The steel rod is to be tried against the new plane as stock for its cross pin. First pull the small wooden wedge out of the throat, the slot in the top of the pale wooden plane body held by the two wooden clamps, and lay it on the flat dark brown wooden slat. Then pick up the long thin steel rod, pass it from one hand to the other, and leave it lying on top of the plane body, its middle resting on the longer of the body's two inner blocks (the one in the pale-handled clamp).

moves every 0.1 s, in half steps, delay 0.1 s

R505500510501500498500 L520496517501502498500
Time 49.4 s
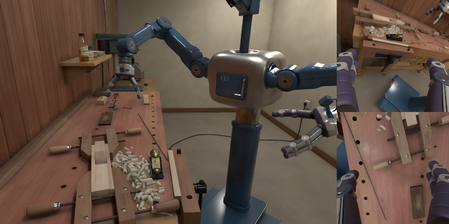C518 R447570518495596473401492493126t500425646i512574647m488574647e495489603 L581564400416544531514462591126t500575645i512426647m488426647e688524443

L525492513503502499500
hold
R504498512
hold
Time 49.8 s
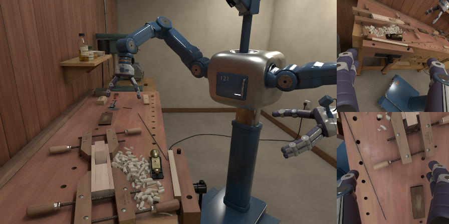C518 R447570519496596474400494493126t500425646i512574647m488574647e495490604 L582563400417544533515461591126t500575645i512426647m488426647e687521443

hold
L520496517
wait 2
R506500508t500501500i500499500m500499500
R504508489496496501500t500512500i500488500m500488500
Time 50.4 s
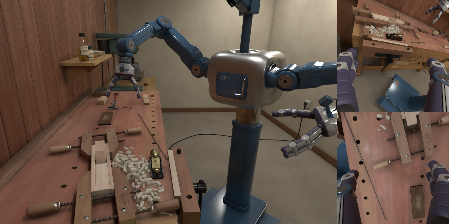C518 R447570519496596474400494493126t500425646i512574647m488574647e495489603 L582563400416544533515461591126t500575645i512426647m488426647e687521443

R499518464492492499500
R493528439488488498500t500510499i500490499m500490499
R488536420485486499500t500507499i500490499m500490499
R487540411481484500500t500506500i500489500m500489500
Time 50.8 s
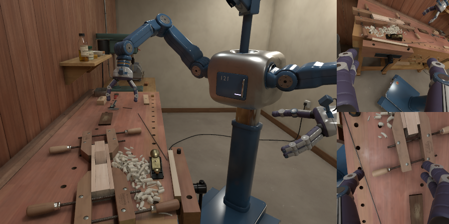C518 R445574508499595468401494486105t500438646i512560647m488560647e493485587 L582563400416544532515461591126t500575645i512426647m488426647e687521443

R488540408481482500500t500506500i500488500m500488500
R487540407481482500500t500506500i500488498m500488498
R488538410479484499500t500507500i500488494m500488494
R488540408479484499500t500508500i500487488m500487488
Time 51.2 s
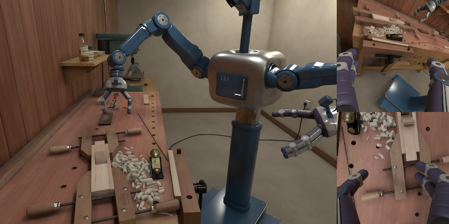C518 R442583487504590457404492474083t500446646i512545645m488545645e491488564 L582563400416544532515461591126t500575645i512426647m488426647e687521443

R489540406479482499500t500509499i500489486m500489486
R487540405479482499500t500509495i500496493m500496493
R488538410482482498500t500509491i500498495m500498495
R491536413482484498500t500510489
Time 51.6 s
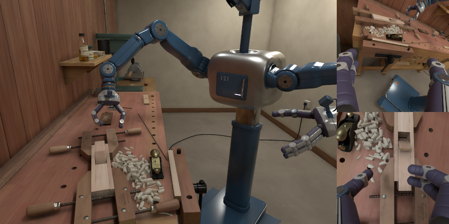C518 R439592466512584447408490463059t500457643i512533633m488533633e488501544 L582563400416544532515461591126t500575645i512426647m488426647e687521443

R494534418482484498500t500505493
R502532437484486497500t500503495
R511528461491490497500t500502496
R511516485494496498500t500502499i500499500m500499500
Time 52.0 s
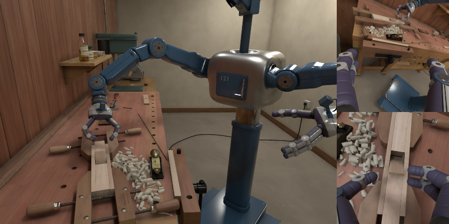C518 R438600449520578441412488454050t500465633i512532630m488532630e486518532 L581563399416544532515461591126t500575645i512426647m488426647e687521443

Rt500502502i500497500m500497500
Rt500501499i500500501m500500501
Ri500501500m500501500
Rt500500497
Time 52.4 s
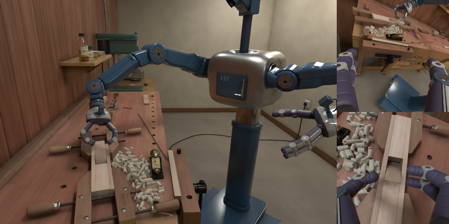C518 R437600446520577439413486453047t500467632i512531631m488531631e486520532 L582563400416544533515461591126t500575645i512426647m488426647e687521443

hold
Rt500500499 L522494518
R518508516 L525494521
hold
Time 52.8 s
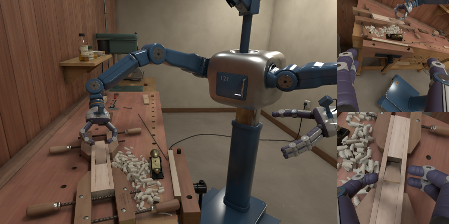C518 R437600446520577439413486453048t500467630i512532631m488532631e486519532 L582563400416544533515461591126t500575645i512426647m488426647e688522443

hold
hold
R520530511
R521548507
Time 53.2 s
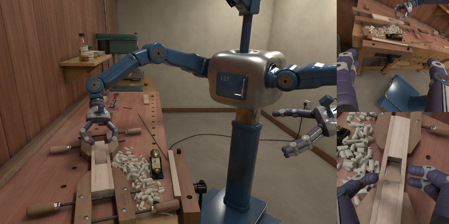C518 R437599447520577439413486453048t500467629i512532631m488532631e486519532 L582563400416544533515461591126t500575645i512426647m488426647e688523443

R521556507
R520550509502502494500
R519544513
R520536515
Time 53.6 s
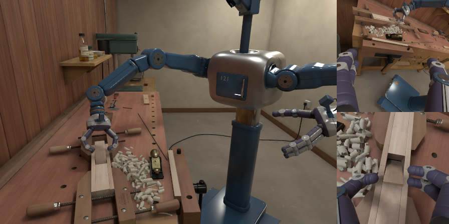C518 R437608445521576439412487454048t500467629i512532631m488532631e486527529 L582563400416544533515461591126t500575645i512426647m488426647e688523443

R523528518
hold
hold
hold
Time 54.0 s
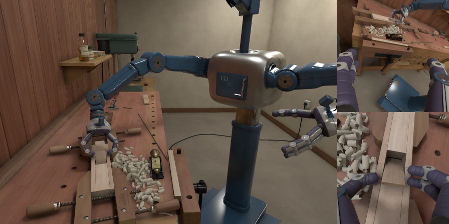C518 R437611445520576439412486454048t500467629i512532631m488532630e486529529 L582563400416544533515461591126t500575645i512426647m488426647e688523443

R523514518
Rt500510500i500495500m500495500
hold
Rt500506500i500495500m500495500
Rt500503500i500495500m500495500
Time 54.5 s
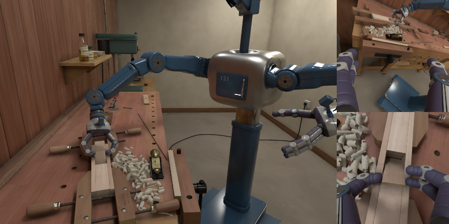C518 R437611445520576439412486454036t500475630i512528631m488528631e486529529 L582563400416544533515461591126t500575645i512426647m488426647e688523443

Rt500497500i500495500m500499500
Rt500499499i500500499
Rt500502498i500499499m500498499
Rt500507497i500496498m500494498
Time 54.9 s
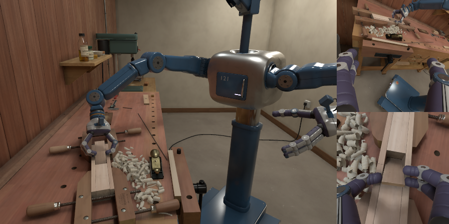C518 R437611445520576438412486454035t500474629i512525630m488527631e486529529 L582563400416544533515461591126t500575645i512426647m488426647e688523443

hold
Rt500505499m500494498
Ri500498500m500493498
hold
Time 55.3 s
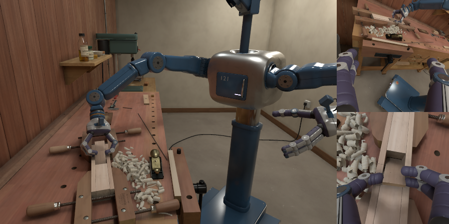C518 R437611445520576438412486454030t500476629i512521629m488526630e486529529 L582563400416544533515461591126t500575645i512426647m488426647e688523443

Rt500505498i500499500m500492498
Ri500499500
hold
Rt500504498m500494498
Ri500501501m500494499
Rt500503499
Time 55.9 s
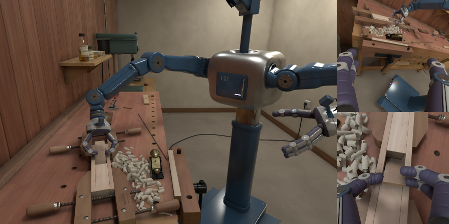C518 R437611445520576438412486454029t500476629i512519629m488526631e486529529 L582563400416544533515461591126t500575645i512426647m488426647e688523443

Rm500495499
hold
R525512521t500502499i500501500
R523500527503500497500
R517482533i500501500
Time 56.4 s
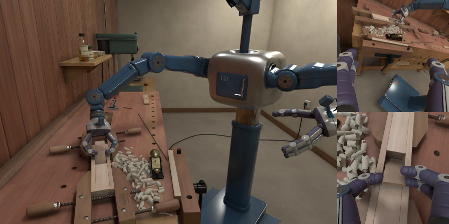C518 R437610445520576438412486454030t500476629i512521630m488526631e486527530 L582563400416544533515461591126t500575645i512426647m488426647e688523443

R511462537
R510450541503500497500
R511444548504494499500
R511444554507486504500
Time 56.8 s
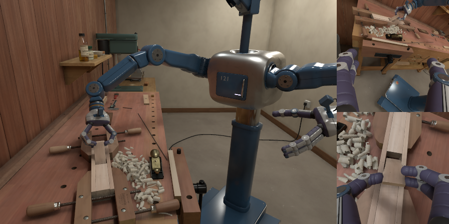C518 R435599450519577439413485454031t500476629i512521630m488526631e485516535 L582563400417544533515461591126t500575645i512426647m488426647e688523443

R515464562510476508500
R518488567513470511500
R515498568515466513500
R514500566515466513500
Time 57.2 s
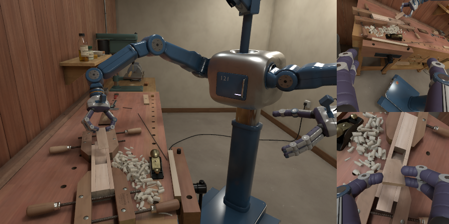C518 R436591460522581446422481440031t500476629i512521630m488526631e485510540 L582563400416544533515461591126t500575645i512426647m488426647e688523443

R514500566515468513500
R514498566515468513500
R514496566513468513500
R510494564513466513500
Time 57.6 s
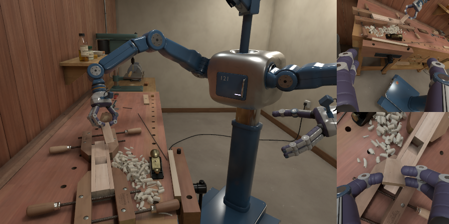C518 R437591474525589461444481419031t500476629i512521630m488526631e485504546 L582563400417544533515461591126t500575645i512426647m488426647e688523443

R506494565513466513500
R505494563513466511500
R505494563513466511500
R505494563511466510500
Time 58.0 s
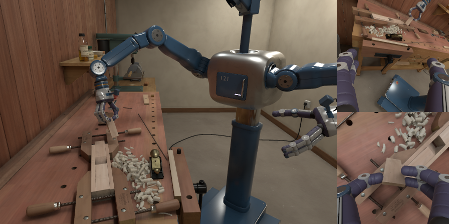C518 R438591486525593474466483408031t500476629i512521630m488526631e485501549 L582563400416544533515461591126t500575645i512426647m488426647e688523443

R505494563512466508500
R504494565513464506500
R503494562513464506500
R502494564513464506500
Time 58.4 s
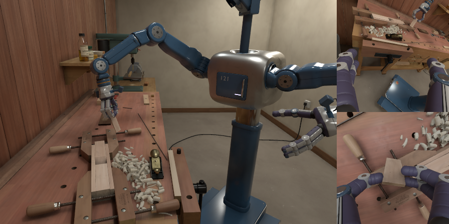C518 R438590500524596490496491401031t500476629i512521630m488526631e486498555 L582563400416544533515461591126t500575645i512426647m488426647e688523443

R503494562513466504500
R500496563514464503500
R499496561514464503500
R499496559512466502500
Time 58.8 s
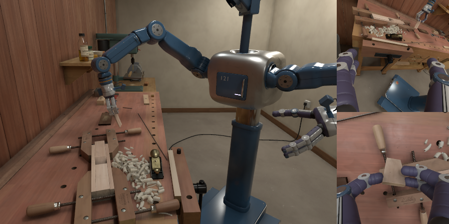C518 R438590511522597503520498402031t500476629i512521630m488526631e486496558 L582563400416544533515461591126t500575645i512426647m488426647e688523443

R498498558513464500500
R497498560515464501500
R496498556515466501500
R496500558513464498500
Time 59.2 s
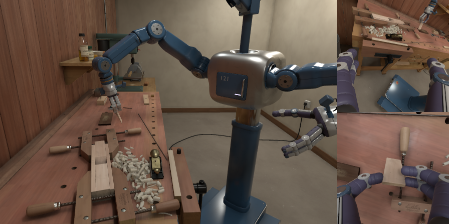C518 R436590524518597519548508413031t500476629i512521630m488526631e485495562 L582563400417544533515461591126t500575645i512426647m488426647e688523443

R494502555514464496500
R493502554514464496500
R491502552514466496500
R491502552514466496500
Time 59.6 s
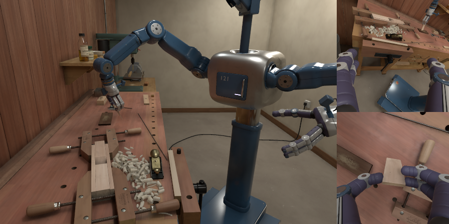C518 R434591533514594530568513428031t500476629i512521630m488526631e485496564 L582563400416544533515461591126t500575645i512426647m488426647e688523443

R491504552515464494500
R490504549515466494500
R489506547515466494500
R487508546515466492500
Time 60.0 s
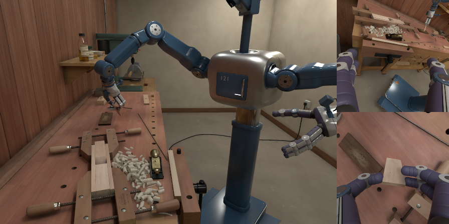C518 R431592543508590542585516449031t500476629i512521630m488526631e483497566 L582563400416544533515461591126t500575645i512426647m488426647e688523443

R487508544516466490500
R486508542515466492500
R484508541515466492500
R484508541516468490500
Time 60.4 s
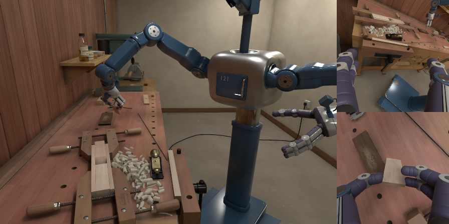C518 R427594551501585553596514475031t500476629i512521630m488526631e482499567 L582563400416544533515461591126t500575645i512426647m488426647e688523443

R485508539516468490500
R484510537516466490500
R482510536518466491500
R482510536518468489500
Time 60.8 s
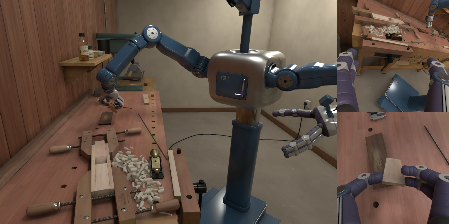C518 R422597558493579561600508501031t500476629i512521630m488526631e480502568 L582563400416544533515461591126t500575645i512426647m488426647e688523443

R482512534516468489500
R482512534516468489500
R482512534518468489500
R481512532518468489500
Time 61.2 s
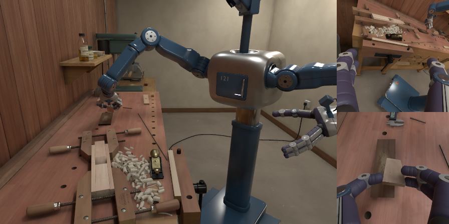C518 R417600565482571568596497529031t500476629i512521630m488526631e478506568 L582563400416544533515461591126t500575645i512426647m488426647e688523443

R481512532516470489500t500502500m500494498
R484510530516472490500
R487506527513476492500
R493504521510484495500
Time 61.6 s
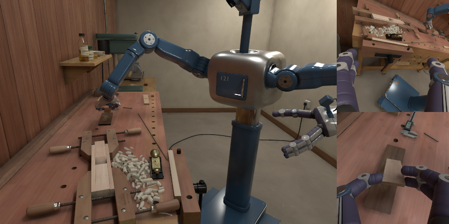C518 R412603569471564571586485548031t500475630i512521630m488525631e477509569 L582563400416544533515461591126t500575645i512426647m488426647e688523443

R499500515505492497500
hold
R504496508
hold
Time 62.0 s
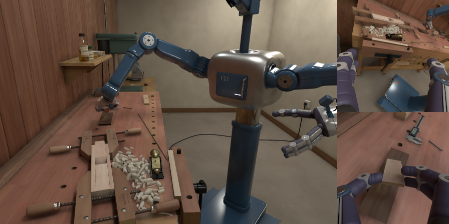C518 R410604571469563571583482553031t500475630i512521630m488525631e476510570 L582563400416544533515461591126t500575645i512426647m488426647e688523443

R504498508
R504516508
R504534508
R505542504
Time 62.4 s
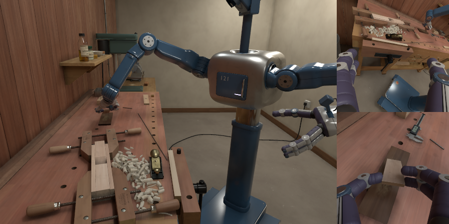C518 R410609571469563571583482552031t500475630i512521630m488525631e475512567 L582563400416544533515461591126t500575645i512426647m488426647e688523443

R504540499
R506536500
R508528501500498500500
R507514504
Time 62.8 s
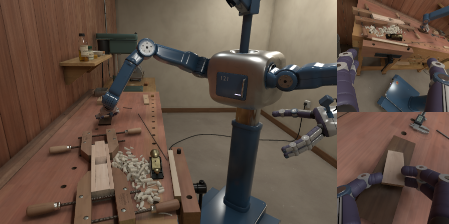C518 R411617569468562571583482553031t500475630i512521630m488525631e474517561 L582563400416544533515461591126t500575645i512426647m488426647e688523443

hold
hold
Rm500497499
Rt500501500m500499500
Rt500499500i500501500m500501500
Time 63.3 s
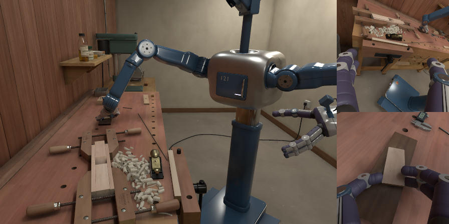C518 R411618569468563571583482553031t500475630i512521630m488526631e474518561 L582563400416544533515461591126t500575645i512426647m488426647e688523443

Rt500496500i500504500m500503500
Rt500494500i500506500m500505500
Rt500489502i500511503m500510504
Rt500489503m500506502
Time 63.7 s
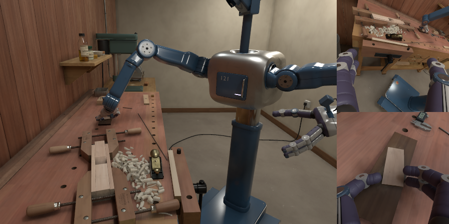C518 R411618569468563571583482553042t500470630i512527630m488531632e474518561 L582563400416544533515461591126t500575645i512426647m488426647e688523443

Rt500490503m500503501
Rt500492502i500503501
hold
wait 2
R501498509t500496502
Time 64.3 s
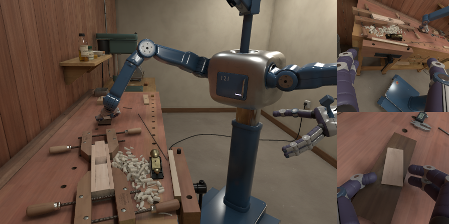C518 R411617569468563571583483553053t500464631i512534633m488534633e474517561 L582563400416544533515461591126t500575645i512426647m488426647e688523443

R501482509
R501464509t500497502
R503456509t500502500
R506456508t500504499
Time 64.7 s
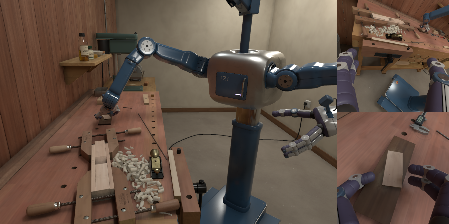C518 R410613569468563571583482553057t500460633i512534633m488534633e475515563 L582563400417544533515461591126t500575645i512426647m488426647e688523443

R506472508t500504499
R504488508502502501500
hold
hold
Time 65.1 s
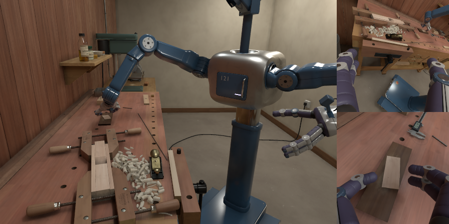C518 R411609569468563571583482553053t500464632i512534633m488534633e476512565 L582563400416544533515461591126t500575645i512426647m488426647e688523443

R526496498492504497500t500506497i500494498m500494497
R549496487484506497500t500512497i500488498m500488497
R566498478477510494500m500488498
R579500471471512492500t500507499i500488499m500487499
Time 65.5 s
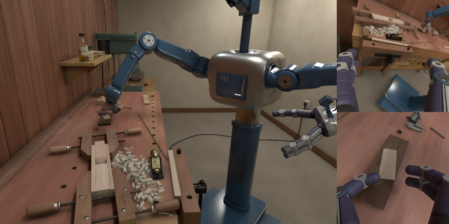C518 R419610564472571565584485552034t500474630i512525631m488525631e477508568 L582563400416544533515461591126t500575645i512426647m488426647e688523443

R585502467467514491500t500507500i500494500m500495500
R587502468467514491500t500504500i500495500m500495500
R588502468466514489500t500502500i500496500m500496500
R588502470466514489500t500502500m500497500
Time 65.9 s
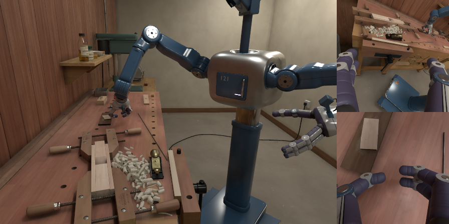C518 R437611555482586548588492547021t500480630i512517631m488517631e481501577 L582563400417544533515461591126t500575645i512426647m488426647e688523443

R588504470468514489500t500503500
R590504471468514489500t500500499m500499500
R587504472468514489500t500502499i500497499m500497499
R587504472466514489500t500501500i500499500m500499500
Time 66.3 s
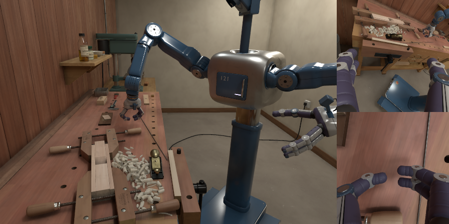C518 R455613546492596527592497540017t500481629i512515631m488515630e483499588 L582563400417544533515461591126t500575645i512426647m488426647e688523443

R588504475468514489500t500503499i500498499m500498499
R583504477470512490500t500501500i500502500m500501500
R566504486475510492500
R548502495484506492500t500500501
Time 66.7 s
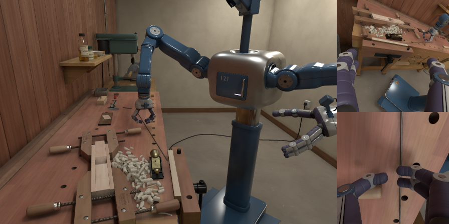C518 R472614537499600505595499533015t500483629i512515630m488515630e483504600 L582563400417544533515461591126t500575645i512426647m488426647e688523443

R528500505491504495500
R515498513
hold
hold
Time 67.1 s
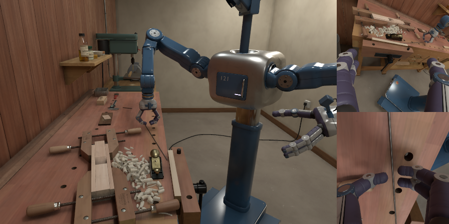C518 R475614536501600501595499531015t500483630i512516631m488515630e483505602 L582563400416544533515461591126t500575645i512426647m488426647e688523443

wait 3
R503498518
hold
R504496518
hold
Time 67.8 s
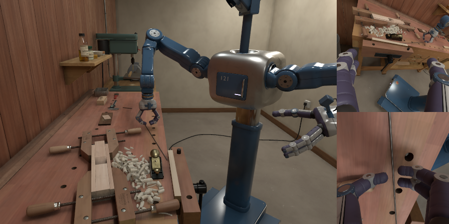C518 R475615536501600501595499531015t500483630i512516631m488515630e483506602 L582563400416544533515461591126t500575645i512426647m488426647e688523443

hold
R506510519
R508524520
R509530518
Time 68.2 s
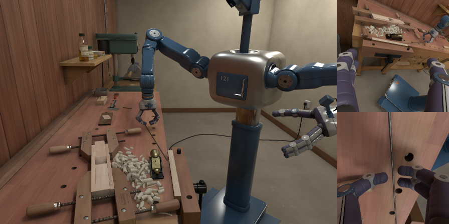C518 R475616536501600501595499531015t500483630i512516631m488515630e482506601 L582563400416544533515461591126t500575645i512426647m488426647e688523443

R507528517
R505522516
R505516516
R507508517
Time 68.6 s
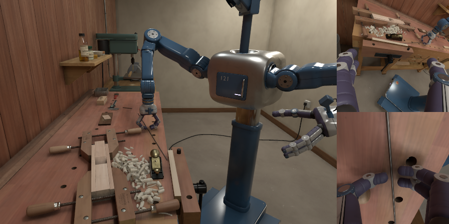C518 R475622536501600501595499531015t500483630i512516631m488515630e480506596 L582563400416544533515461591126t500575645i512426647m488426647e688523443

hold
hold
Rt500505500i500495500m500496500
hold
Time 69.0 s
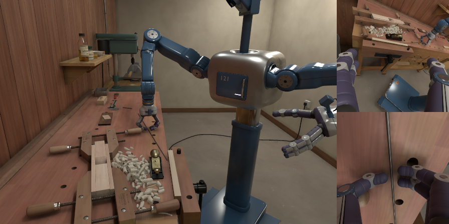C518 R475623536500600501595499531014t500484629i512515630m488515630e480506596 L582563400416544533515461591126t500575645i512426647m488426647e688523443

R505498516m500496500
Rt500503501i500496501m500496501
Rt500503501i500496501m500496501
Ri500495500m500496500
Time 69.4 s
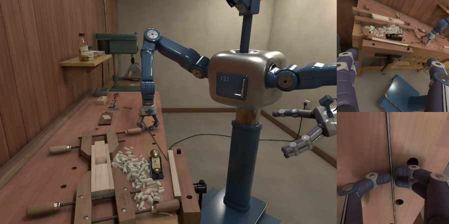C518 R475623536500600501595499531004t500489629i512510631m488510630e480506596 L582563400416544533515461591126t500575645i512426647m488426647e688523443

Rt500504500i500495500m500495500
Rt500499500i500499500m500499500
Rt500502498i500498499m500499499
hold
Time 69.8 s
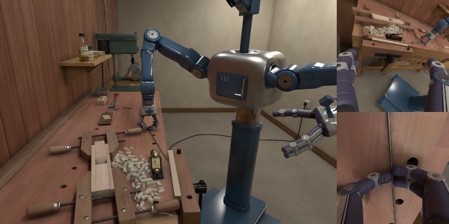C518 R475623536500600501595499531000t500490629i512507630m488507630e480506596 L582563400416544533515461591126t500575645i512426647m488426647e688523443

Rt500503498i500498499m500498499
Rt500503499
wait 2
R505492516 L505498523499502502500t500488500i500512500m500512500
R507488517 L486502529497506503500
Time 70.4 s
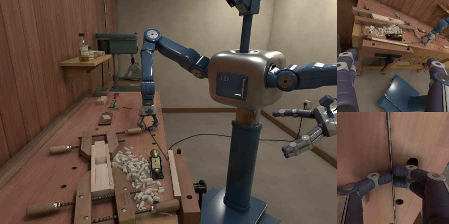C518 R475623536500600501595499531000t500491629i512507630m488507630e480506596 L582563400416544533515461591126t500575646i512427647m488427647e687521443

R505482516 L465508535494510504500t500489499i500511499m500511499
R505478516t500504498i500497498m500497498 L452510537494512504500t500493499i500510499m500510499
R504466518 L444512536494512506500t500494500i500511500m500511500
R504456518t500505497i500496498m500496498 L440514535493512508500t500494500i500512500m500512500
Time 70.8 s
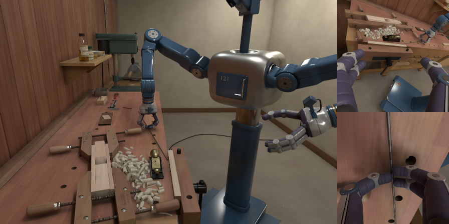C518 R475620536500600501595499531000t500491629i512507631m488507630e481506598 L573565404418543537523465591103t500561645i512441646m488441646e676508441

R505446516i500495498 L436514536493514508500t500494500i500513500m500513500
R504442514t500506496m500495497 L434512535491516508500t500493500i500512500m500512500
R501444503500498500500i500494497 L432512534491516508500t500492500i500512500m500512500
R499452489499496502500 L432512534493514508500t500491500i500512500m500512500
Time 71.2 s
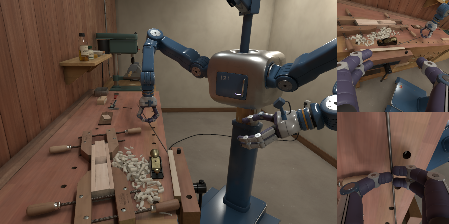C518 R475610536500600501595499531000t500491630i512507631m488507630e484505606 L557569411420541544535472590080t500554646i512456646m488456646e652496437

R497462476499494504500t500508495m500494496 L432512534493514508500t500491500i500512500m500512500
R496474467496494505500 L434512533493516508500t500491500i500511500m500511500
R492482460496492507500i500493496m500493496 L432512532493516508500t500491500i500505500m500505500
R489486456496492507500 L430510534493516508500t500488500i500504500m500504500
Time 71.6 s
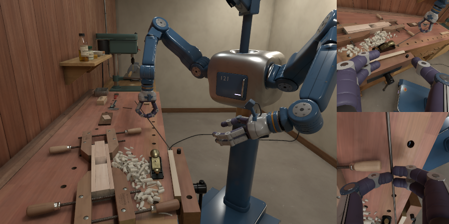C518 R473601527496600499593504535000t500491630i512507631m488507630e493485587 L540573419424540552548480585053t500541646i512471647m488471647e623493438

R489488450496492507500 L430510534493516508500t500488500
R489486444493490508500 L432512534493516508500t500498500i500503500m500503500
R488486441493490508500 L432512534492516510500t500492498i500509498m500509498
R488486441493490508500 L432510534492514510500t500496500i500502500m500502500
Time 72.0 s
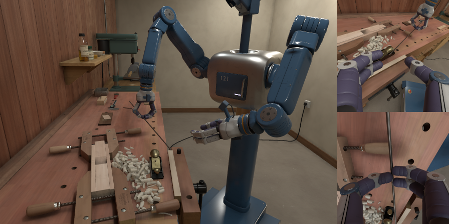C518 R471599516491600497591509541000t500491630i512507631m488507631e500478570 L525575425429539558558486580040t500531646i512474647m488474647e608496441

R488486439493490508500 L431510536493514508500t500490498i500505499m500505499
R488486435492490510500 L431512536493516508500t500499501i500496501m500496501
R487484430492488510500 L429514536493516508500
R486484428494488511500 L432512534493516508500t500503501
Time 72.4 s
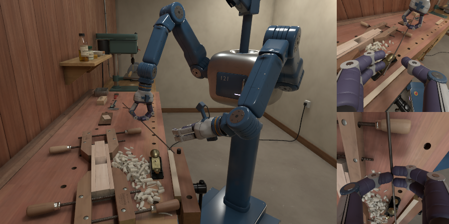C518 R468595499484598491586518547000t500491630i512507631m488507631e512475549 L508579433435539565569495572031t500525645i512477646m488477646e589505447

R487486437495490509500 L439510532494514506500
R490486446494490506500 L448508531494512506500
R493488458494492504500 L460506527496510507500
R495490471496494505500 L476504522497506503500
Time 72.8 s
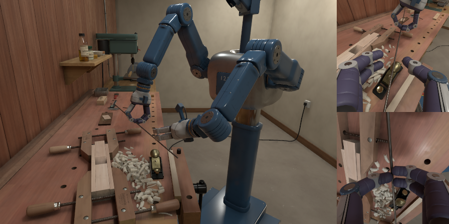C518 R465593485479597487581525553000t500491630i512507631m488507631e518477539 L494582438441539570577502564035t500527646i512474647m488474647e580515450

R497494484 L491502516499502502500
hold
hold
hold
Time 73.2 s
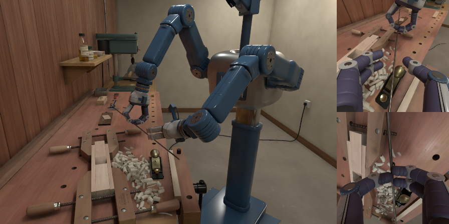C518 R464592482477596485580527554000t500491630i512507631m488507631e519478538 L491582440442539571578503562035t500527646i512474647m488474647e578516451

hold
hold
R504496501
L506500506
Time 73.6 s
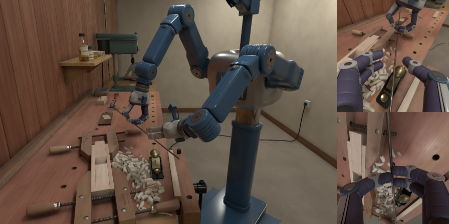C518 R464592482477596485580527554000t500491630i512507631m488507631e519477538 L491582440441539571578503563035t500527646i512474647m488474647e578516451

hold
hold
hold
L507524511504500499500t500495500i500505500m500505500
L508548513506500502500
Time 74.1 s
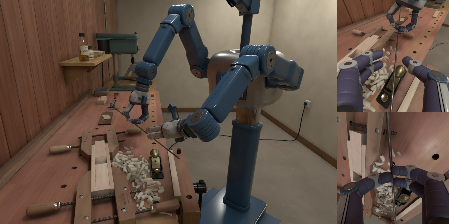C518 R464592482477596485580527554000t500491630i512507631m488507631e519477538 L491582439441539571578503563035t500527646i512474647m488474647e578518450

L508560515508500503500t500495500i500505500m500505500
L508556513t500499500i500501500m500501500
L510550514504500499500t500494498i500504499m500504499
L510540514t500497500i500503500m500503500
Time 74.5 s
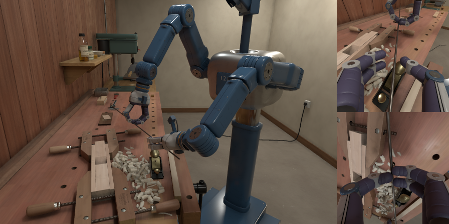C518 R464592481477596485580527554000t500491630i512507631m488507631e519477538 L491594440441535573578503562025t500522645i512479647m488479647e577528448

L513524513t500495499i500504499m500504499
Lt500502500i500499500m500499500
Lt500501500i500500501m500500501
Lt500501501i500500501m500500501
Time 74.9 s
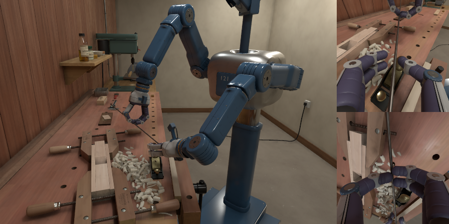C518 R464592482477596485580527554000t500491630i512507631m488507631e519477538 L491598440441535573578503562018t500518645i512482646m488482646e577530448

hold
hold
L512504515
hold
hold
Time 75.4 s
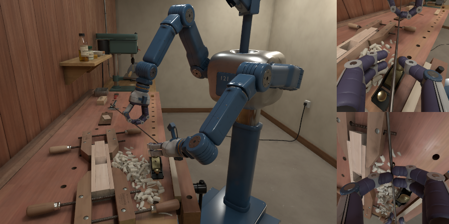C518 R464592482477596485580527554000t500491630i512507631m488507631e519477538 L490598440441535572578503562020t500519646i512482647m488482647e577530448

hold
Lt500495500i500506500m500506500
hold
Lt500495500i500506500m500506500
Lt500495500i500506500m500506500
Rt500509494i500494497 Lt500495500i500506500m500506500
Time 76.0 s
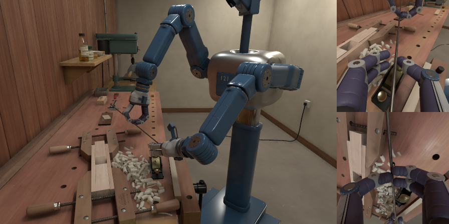C518 R464592482477596485580527554000t500491630i512507631m488507631e519477538 L490598440441535572578503562010t500514646i512487647m488487647e577530448

Lt500495500i500506500m500506500
Lt500495500i500505500m500505500
Lt500499499i500502499m500502499
Lt500493497i500506497m500506497
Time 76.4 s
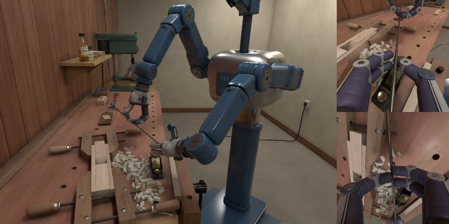C518 R464592482477596485580527554000t500491630i512507631m488507631e519477538 L490598440441535572578503562000t500508646i512494647m488494647e577530448

Lt500485493i500512494m500512494
Lt500479488i500517491m500517491
Lt500485492i500512494m500512494
Lt500493496i500507497m500507497
Rt500505497i500497498m500496498 Lt500501500i500501500m500501500
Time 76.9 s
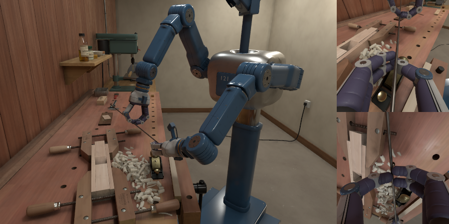C518 R464592482477596485580527554000t500491630i512507631m488507631e519477538 L490598440441535572578503562000t500504644i512498645m488498645e577530448

Rt500500501i500499500m500499500 Lt500502501i500499501m500499501
Rt500498500i500502500m500502500 Lt500501500
Rt500495500i500505500m500505500
Rt500489500i500511500m500511500 Lt500496498i500503498m500503498
Rt500485501i500516500m500516500 Lt500490495i500508496m500508496
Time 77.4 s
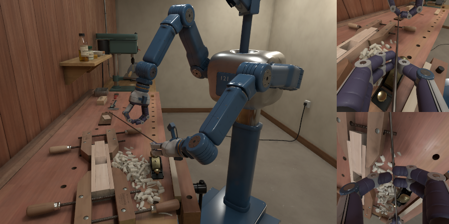C518 R464592482477596485580527554005t500488630i512509631m488510631e519477538 L490598440441535572578503562000t500506644i512497646m488497646e577530448

Rt500489500 Lt500485492i500512494m500511494
Lt500488494i500510495m500509496
Rm500503500 Lt500492497i500507497m500505498
hold
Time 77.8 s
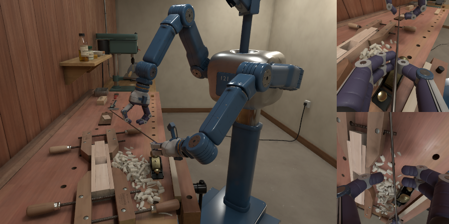C518 R464592482477596485580527554031t500475630i512523631m488524631e519477538 L490598440441536572578503562000t500504643i512498646m488499645e577530448

hold
Lm500506497
hold
hold
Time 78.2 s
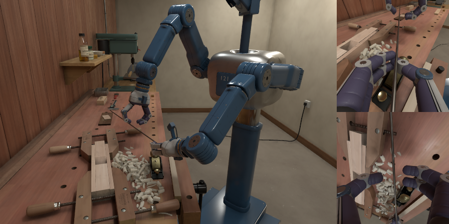C518 R464592482478596485580527554032t500475630i512524631m488524631e519477538 L490598440441536572578503562000t500504644i512497646m488498645e577530448

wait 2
R504488506
R510472508
R513454513
R515444520
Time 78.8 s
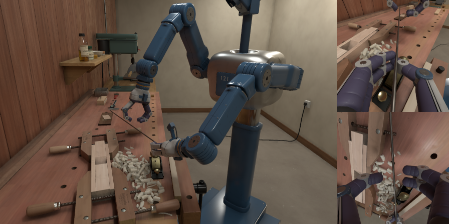C518 R465587483477596485580527554032t500475630i512524631m488524631e522475540 L490598440441536572578503562000t500504644i512497646m488498645e577530448

R513442536 L508506515505496497500
R510444554 L494510513503488497500
R507448568 L479514512503480499500
R504452571 L469512511502476501500
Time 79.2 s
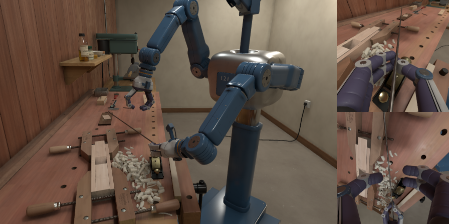C518 R467575492477596485579527554032t500475630i512524631m488524631e524468555 L487599440436535568573502568000t500504644i512497646m488498645e576530449

R504458565 L463510509500474500500t500491495i500508496m500507496
R503468549 L461508504500472500500t500489495i500509496m500508496
R502480532 L460506501499472502500t500486493i500511495m500511495
L461508502499472502500t500485491i500513493m500513494
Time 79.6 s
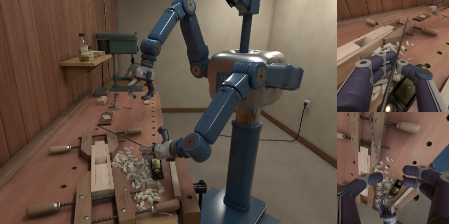C518 R468569502478596484579527554032t500475630i512524631m488524631e523466570 L477602439424536554559502581000t500503644i512498646m488498645e573529453

L465508505499474502500t500483490i500515492m500514493
L473506506500480500500t500481488i500516491m500516491
L483502507500486500500t500485491i500513493m500513493
Lt500484491i500514493
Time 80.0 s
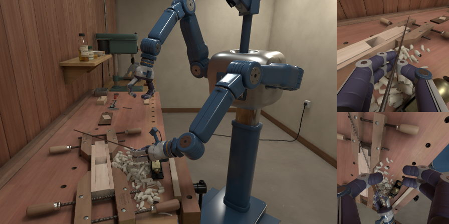C518 R467569502478596485579527554032t500475630i512524631m488524631e523465570 L470605438417536542545503589000t500502643i512499645m488499645e570530456

Lt500487492i500512494m500511494
Lt500488493i500511494
Lt500487493
L505498510501498503500t500486492i500512494
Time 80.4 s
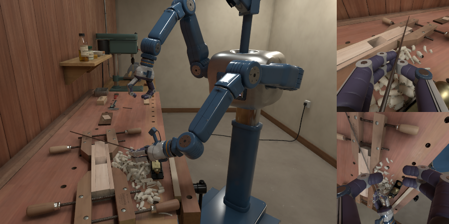C518 R468569502477596485579527554032t500475630i512524631m488524631e523465570 L469605438416536541545503589000t500502643i512499645m488499645e570529456

L503500511503492505500m500512494
L500504513503488505500t500485492
L500506513502488507500t500483490i500514492m500514492
L500508513504488508500t500481488i500516491m500516491
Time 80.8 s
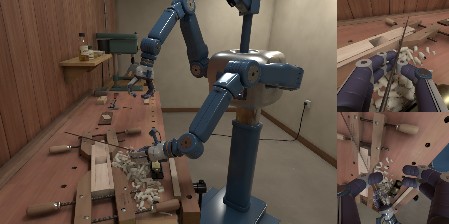C518 R468569502477596485579527554032t500475630i512524631m488524631e523465570 L468606439412533535538503592000t500502643i512499646m488499645e569529458

L500510513504488506500
L503514511503490505500
L503514509
L505510510501498503500
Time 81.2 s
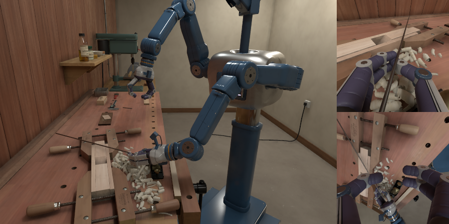C518 R468569502477596485579527554032t500475630i512524631m488524631e523465570 L468610440409530529531503595000t500502643i512499645m488500645e568531459

L506502508
hold
hold
Lt500482489m500515492
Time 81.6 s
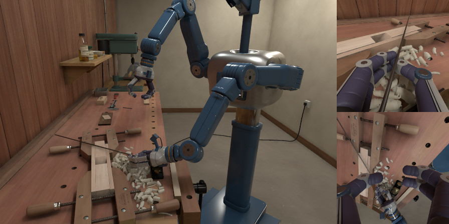C518 R468569502477596485579527554032t500475630i512524631m488524631e523465570 L468611440409530528531503595000t500502643i512499645m488500645e568532459

Lt500492494i500506496m500506496
Lt500510500i500489500m500488500
Lt500519502i500481501m500478501
Lt500519502
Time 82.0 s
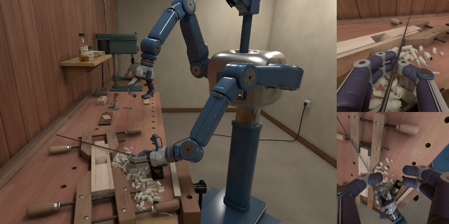C518 R468569502478596485579527554032t500475630i512524631m488524631e523465570 L468611440409530528531503595000t500506642i512495645m488495645e568532459

Lt500520502i500483501m500483501
Lt500512501m500491501
Lt500505500
Lt500501500
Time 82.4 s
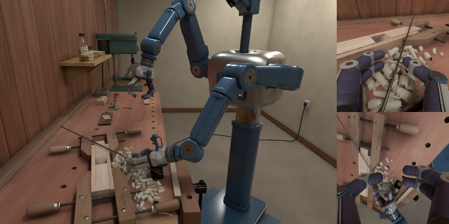C518 R468569502477596485579527554032t500475630i512524631m488524631e523465570 L468611440409530528531503595036t500528645i512475646m488475647e568532459

Lt500499500
hold
hold
hold
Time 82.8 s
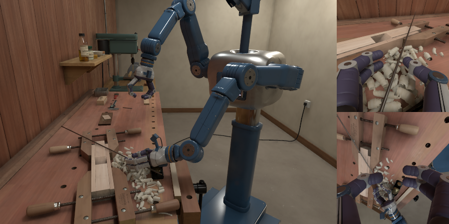C518 R468569502477596485579527554032t500475630i512524631m488524631e523465570 L468611440409530528531503595036t500527645i512474646m488474647e568532459

hold
L506492508
L504474508
L504454508
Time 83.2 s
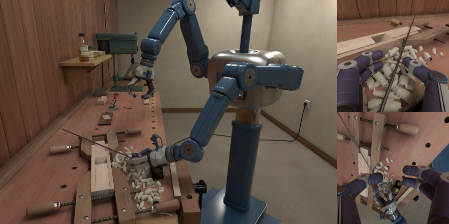C518 R468569502478596485579527554032t500475630i512524631m488524631e523465570 L468609439409530528531503595036t500527645i512474646m488474647e568530459

L506440508
L512432508
L536434506
L561438501
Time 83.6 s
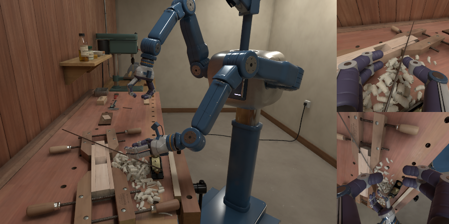C518 R467569502478596485580527554032t500475630i512524631m488524631e523465570 L471596439409530528530503595036t500527645i512474646m488474647e569518462

L579448497500500500500
L581458497
L567468501
L550476502
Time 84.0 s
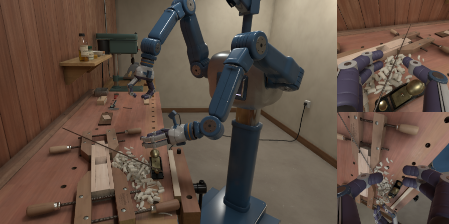C518 R468569502477596485579527554032t500475630i512524631m488524631e523466570 L485588438409530527529503595036t500527645i512474646m488474647e574506462

L527486502
hold
L503498505
hold
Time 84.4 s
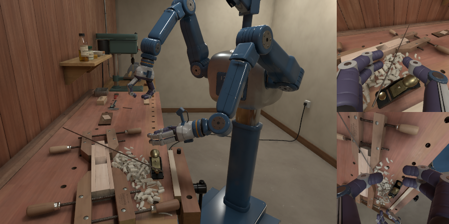C518 R468569502478596485579527554032t500475630i512524631m488524631e523465570 L489586438409530528530503595036t500527645i512474646m488474647e578502461

hold
hold
hold
hold
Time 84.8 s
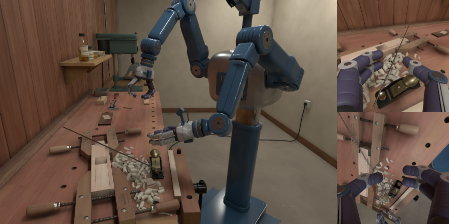C518 R468569502477596485579527554032t500475630i512524631m488524631e523465570 L489586438409530528530503595036t500527645i512474646m488474647e578502461

hold
hold
hold
hold
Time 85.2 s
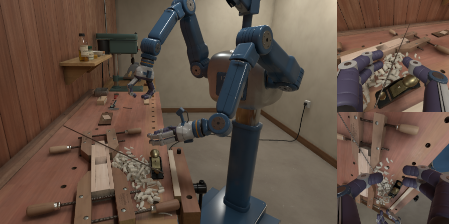C518 R468569502477596485579527554032t500475630i512524631m488524631e523465570 L489586438409530528530503595036t500527645i512474646m488474647e578502461

hold
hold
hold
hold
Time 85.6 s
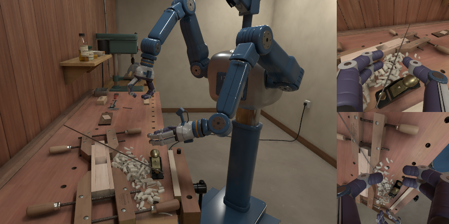C518 R468569502477596485579527554032t500475630i512524631m488524631e523465570 L489586438409530528530503595036t500527645i512474646m488474647e578502461

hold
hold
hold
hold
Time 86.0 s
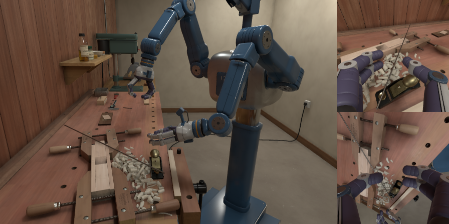C518 R468569502477596485579527554032t500475630i512524631m488524631e523465570 L489586438409530528530503595036t500527645i512474646m488474647e578502461

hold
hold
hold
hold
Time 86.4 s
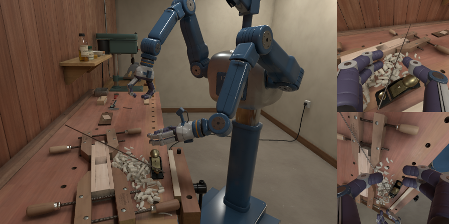C518 R468569502477596485579527554032t500475630i512524631m488524631e523465570 L489586438409530528530503595036t500527645i512474646m488474647e578502461

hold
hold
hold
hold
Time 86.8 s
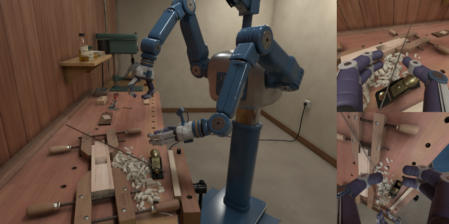C518 R468569502477596485579527554032t500475630i512524631m488524631e523465570 L489586438409530528530503595036t500527645i512474646m488474647e578502461

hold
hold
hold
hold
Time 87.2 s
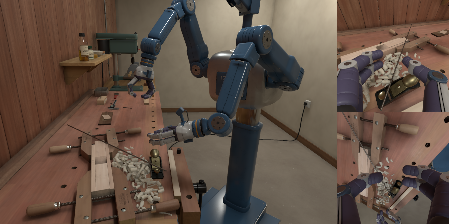C518 R468569502477596485579527554032t500475630i512524631m488524631e523465570 L489586438409530528530503595036t500527645i512474646m488474647e578502461

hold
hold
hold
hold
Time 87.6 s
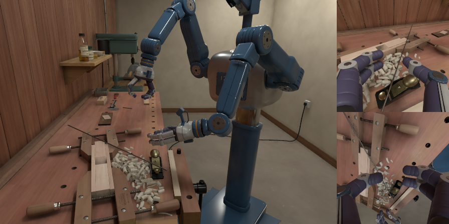C518 R468569502477596485579527554032t500475630i512524631m488524631e523465570 L489586438409530528530503595036t500527645i512474646m488474647e578502461

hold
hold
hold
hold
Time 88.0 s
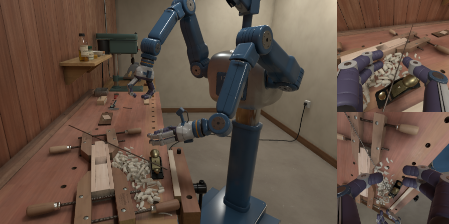C518 R468569502477596485579527554032t500475630i512524631m488524631e523465570 L489586438409530528530503595036t500527645i512474646m488474647e578502461

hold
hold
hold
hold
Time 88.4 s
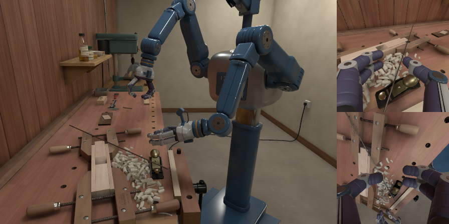C518 R468569502477596485579527554032t500475630i512524631m488524631e523465570 L489586438409530528530503595036t500527645i512474646m488474647e578502461

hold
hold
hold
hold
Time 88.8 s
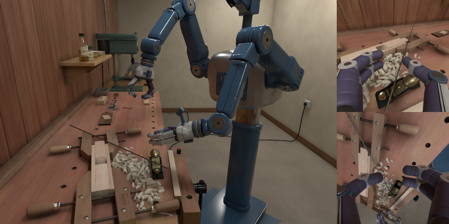C518 R468569502477596485579527554032t500475630i512524631m488524631e523465570 L489586438409530528530503595036t500527645i512474646m488474647e578502461

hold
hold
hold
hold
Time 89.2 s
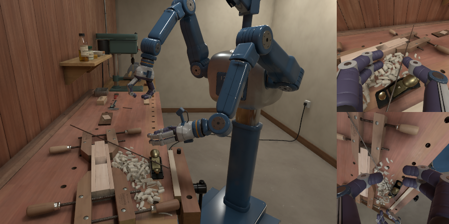C518 R468569502477596485579527554032t500475630i512524631m488524631e523465570 L489586438409530528530503595036t500527645i512474646m488474647e578502461

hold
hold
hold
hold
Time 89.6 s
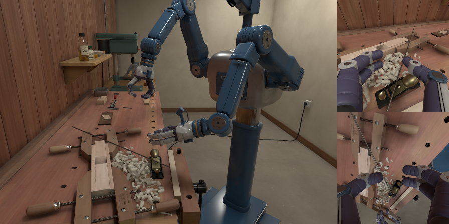C518 R468569502477596485579527554032t500475630i512524631m488524631e523465570 L489586438409530528530503595036t500527645i512474646m488474647e578502461

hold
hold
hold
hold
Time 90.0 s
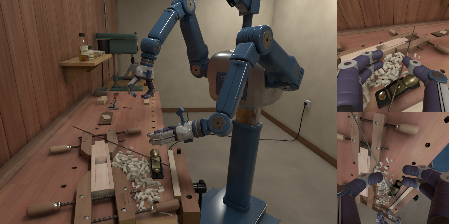C518 R468569502477596485579527554032t500475630i512524631m488524631e523465570 L489586438409530528530503595036t500527645i512474646m488474647e578502461

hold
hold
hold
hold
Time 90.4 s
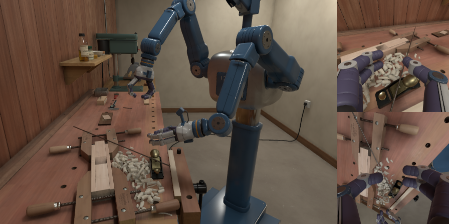C518 R468569502477596485579527554032t500475630i512524631m488524631e523465570 L489586438409530528530503595036t500527645i512474646m488474647e578502461

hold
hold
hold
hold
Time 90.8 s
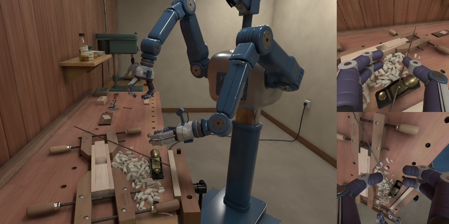C518 R468569502477596485579527554032t500475630i512524631m488524631e523465570 L489586438409530528530503595036t500527645i512474646m488474647e578502461

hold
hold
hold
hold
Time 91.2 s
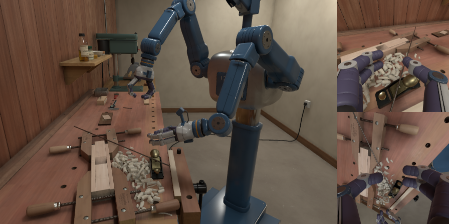C518 R468569502477596485579527554032t500475630i512524631m488524631e523465570 L489586438409530528530503595036t500527645i512474646m488474647e578502461

L508504503496504492500t500496500i500504500m500506499
L513512500494508485500m500506499
L515516499492510480500t500496500i500504500m500505500
L517520499489510477500t500496500i500504500m500504500
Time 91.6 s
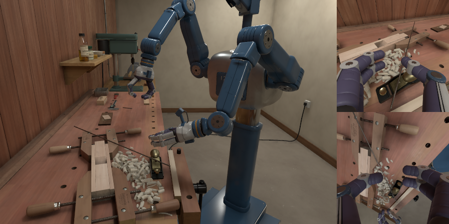C518 R468569502477596485579527554032t500475630i512524631m488524631e523465570 L491588437412537530534504594028t500524645i512477646m488479646e579501461

L519522500487510475500t500496500i500504500m500504500
L519522500489512475500t500496500i500504500m500503500
L518522497489512475500t500496499m500503499
L518522497488512473500t500498500m500501500
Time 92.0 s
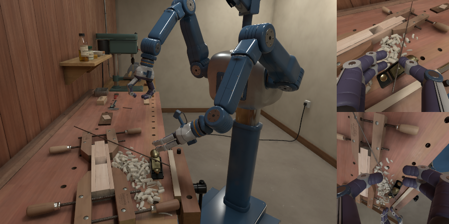C518 R468569502477596485579527554032t500475630i512524631m488524631e523465570 L495594436425557533543504590019t500519645i512482646m488483646e580500460

L519522500488512473500t500496499i500503499m500503499
L519522500487512475500t500501501i500499501m500499501
L518522502487510475500t500497500i500502500m500502500
L518522502489510475500t500502501i500500501m500499501
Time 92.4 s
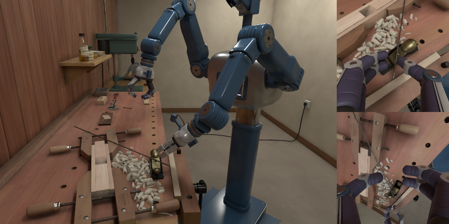C518 R468569502477596485579527554032t500475630i512524631m488524631e523465570 L498599434438571533550503586016t500517645i512483646m488484646e579501461

L517520499489512475500
L517522499489512475500
L515518501490510480500t500501500
L511512504492506485500
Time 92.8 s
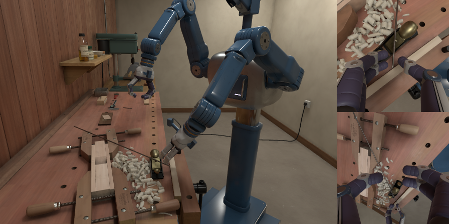C518 R468569502477596485579527554032t500475630i512524631m488524631e523465570 L502605433455584532557500582017t500518646i512483647m488484647e577503462

L509504505496504492500
hold
hold
hold
L496508511
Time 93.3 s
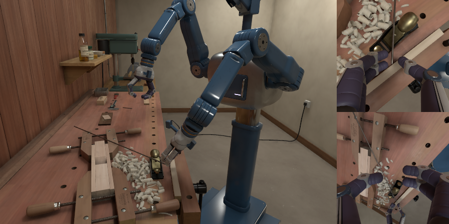C518 R468569502477596485579527554032t500475630i512524631m488524631e523465570 L503606433460587530559499581018t500518645i512483647m488484647e576504463

L493520515
L492526516
L496526513
L499520510
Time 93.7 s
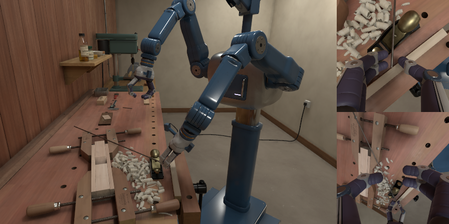C518 R468569502477596485579527554032t500475630i512524631m488524631e523465570 L501610434460587530559499581018t500518645i512483647m488484647e574507463

L501516509
L502508507
hold
hold
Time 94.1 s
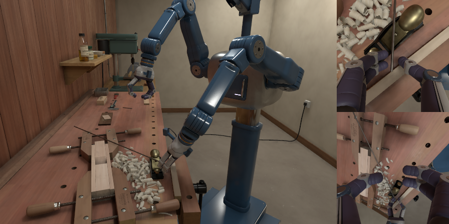C518 R468569502477596485579527554032t500475630i512524631m488524631e523465570 L500614435460587530559499581018t500518645i512483647m488484647e573510462

hold
Lt500495500i500506500m500505500
hold
Lt500495500i500506500m500506500
L504498508t500495500i500506500m500506500
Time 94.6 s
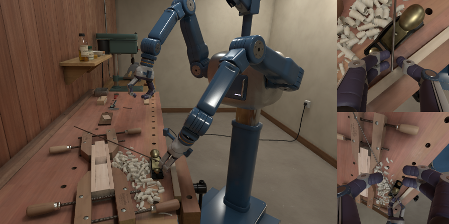C518 R468569502477596485579527554032t500475630i512524631m488524631e523465570 L500614435460587530559499581008t500514645i512488647m488488647e573510462

Lt500495500i500506500m500506500
Lt500495500i500506500m500506500
Lt500495500i500506499
Lt500498499i500505498m500502499
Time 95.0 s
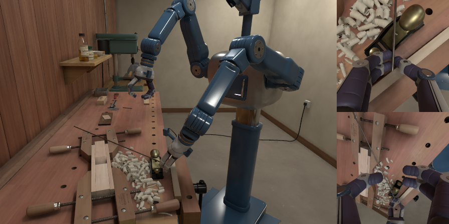C518 R468569502477596485579527554032t500475630i512524631m488524631e523465570 L500614434460586530559499581000t500508646i512492648m488494647e573509462

Lt500495498i500507497m500504498
Lt500493496i500509496m500506497
Li500506498m500505498
Lt500498499i500503499m500502499
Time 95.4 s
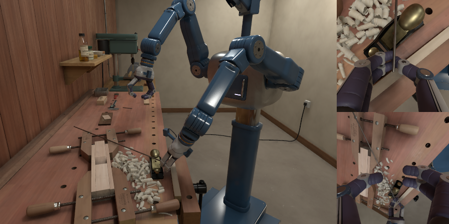C518 R468569502478596485579527554032t500475630i512524631m488524631e523466570 L501614435460587530559499581000t500505644i512497646m488497646e573510462

Lt500499500
L503488505500500500500i500502499
L501472504497500497500
L496462501493504496500
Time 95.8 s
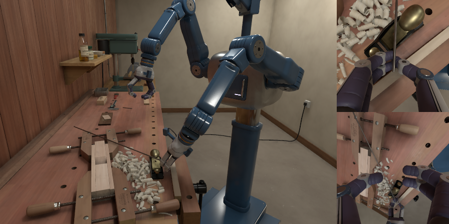C518 R468569502477596485579527554032t500475630i512524631m488524631e523465570 L501613434461587530559499581000t500506645i512497646m488497646e573509462

L489460494489506496500
L480468485485508499500
L475480475484510503500
L470488469482512504500
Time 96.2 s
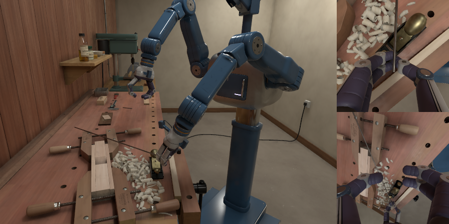C518 R468569502477596485579527554032t500475630i512524631m488524631e523465570 L496606430464590522563506577000t500506645i512497646m488497646e572508464

L470494471481512506500
L471494473479512508500
L473496479478512510500
L473494480478510510500
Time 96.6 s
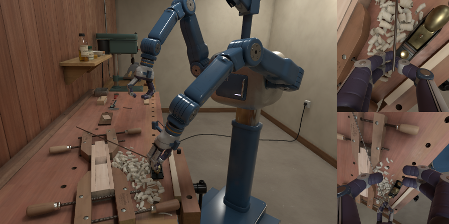C518 R468569502477596485579527554032t500475630i512524631m488524631e523465570 L489606422461591512569520569000t500506645i512497646m488497646e571513463

L475498481478510510500
L475500481478508510500
L478500484480506510500
L478498489479506512500
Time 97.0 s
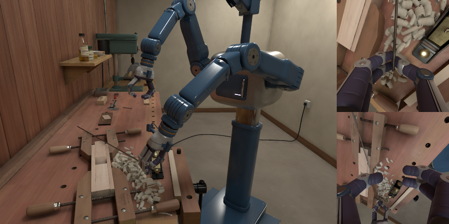C518 R468569502477596485579527554032t500475630i512524631m488524631e523465570 L483606416457590501571533562000t500506645i512497646m488497646e570516463

L480498491479506512500
L480500491480506510500
L480500491482506511500
L484498492484504510500
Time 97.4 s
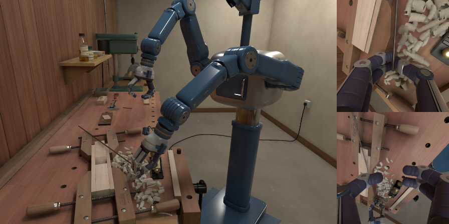C518 R468569502477596485579527554032t500475630i512524631m488524631e523465570 L476607411450586488570548552000t500506645i512497646m488497646e568519463

L489498496487504508500
L497498501492504506500
L504496508
L509496511499500502500
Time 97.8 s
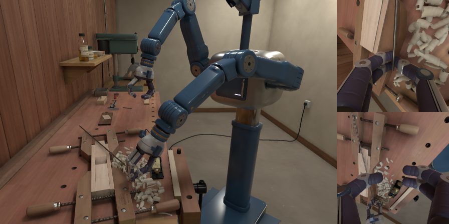C518 R468569502477596485579527554032t500475630i512524631m488524631e523465570 L473607408447583483569554547000t500506645i512497646m488497646e567522463

L511498512
hold
L511500512
L511506512502502501500
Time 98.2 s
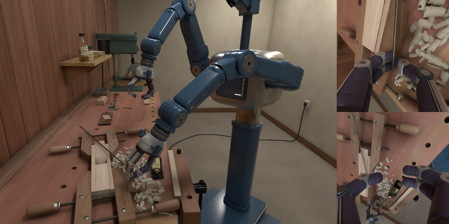C518 R468569502477596485579527554032t500475630i512524631m488524631e523465570 L473606408447583482569555548000t500506645i512497646m488497646e567521463

L513512513503502503500
L513514513
L511512512504502501500
L511510512504502501500
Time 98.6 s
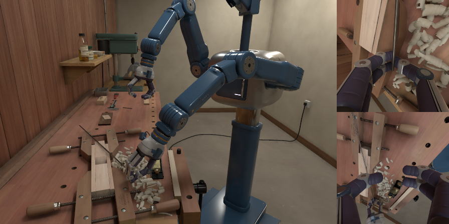C518 R468569502477596485579527554032t500475630i512524631m488524631e523465570 L473609408446582484569555548000t500506645i512497646m488497646e567523462

L513508513
L512508515504500501500
L512506515
L512504515
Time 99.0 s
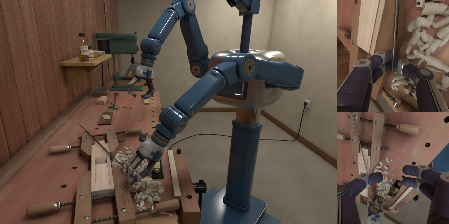C518 R468569502477596485579527554032t500475630i512524631m488524631e523465570 L473611408445582485568555549000t500506645i512497646m488497646e567525462

L512502515
hold
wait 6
L514500515i500501500m500501500
Lt500502500i500497500m500497500
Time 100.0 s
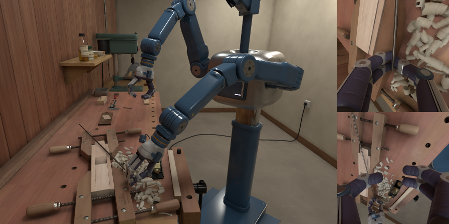C518 R468569502477596485579527554032t500475630i512524631m488524631e523465570 L473611408445582485568555549000t500506645i512497646m488497646e567525462

Lt500505501i500493501m500493501
Lt500506501i500492501m500492501
Li500494500
Li500497500m500497500
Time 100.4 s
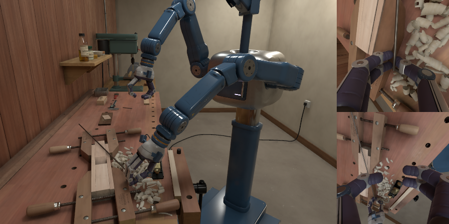C518 R468569502477596485579527554032t500475630i512524631m488524631e523465570 L473611408445582485568555549004t500511646i512490647m488490647e567525462

hold
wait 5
Lt500507500i500493500m500493500
hold
hold
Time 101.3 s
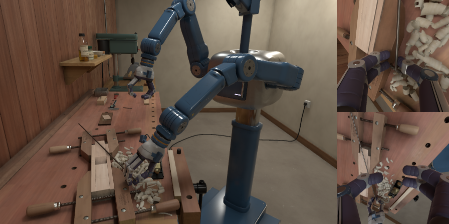C518 R468569502477596485579527554032t500475630i512524631m488524631e523465570 L473611408445582485568554549016t500517646i512484647m488484646e567525462

hold
hold
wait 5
L518488515501502503500
L530476516
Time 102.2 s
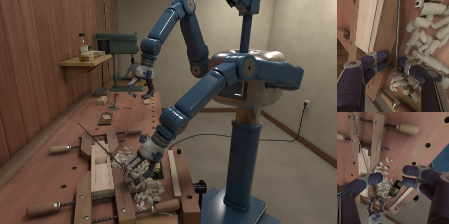C518 R467569502478596485579527554032t500475630i512524631m488524631e523465570 L474611408445582485568555549021t500519646i512482647m488482647e568523462

L542458514
L550442508
L557432500
L558432496
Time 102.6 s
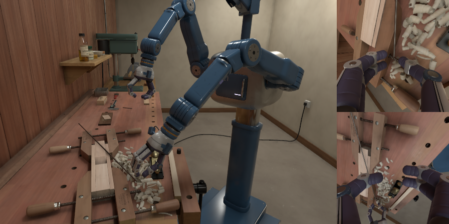C518 R468569502478596485579527554032t500475630i512524631m488524631e523465570 L481602408444582485568555549021t500519646i512482647m488482647e570512464

L549440497
L538456500
L522476503
L510492508
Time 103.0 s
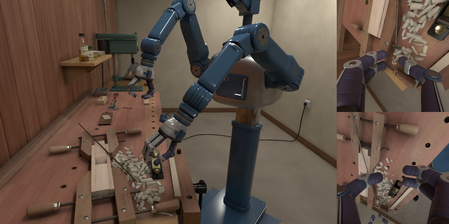C518 R468569502477596485579527554032t500475630i512524631m488524631e523465570 L490591406444582485568555549021t500519646i512482647m488482647e577499466

hold
hold
hold
hold
L504496508
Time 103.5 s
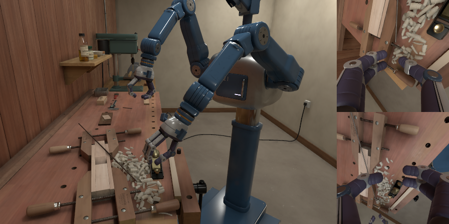C518 R468569502477596485579527554032t500475630i512524631m488524631e523465570 L490591406444582485568555549021t500519646i512482647m488482647e577499466

hold
L504498506
hold
hold
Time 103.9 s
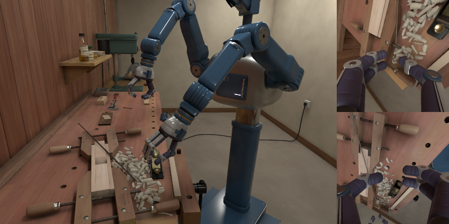C518 R468569502477596485579527554032t500475630i512524631m488524631e523465570 L490591406445582485568555549021t500519646i512482647m488482647e577499466

hold
hold
hold
hold
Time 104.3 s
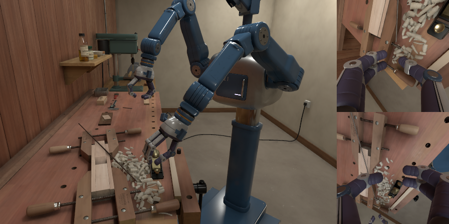C518 R468569502477596485579527554032t500475630i512524631m488524631e523465570 L490591406444582485568555549021t500519646i512482647m488482647e577499466

hold
hold
hold
hold
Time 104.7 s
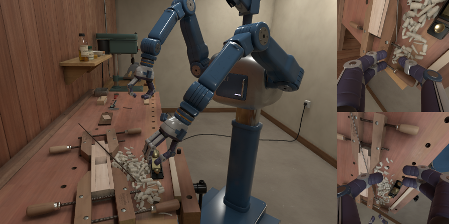C518 R468569502477596485579527554032t500475630i512524631m488524631e523465570 L490591406444582485568555549021t500519646i512482647m488482647e577499466

done
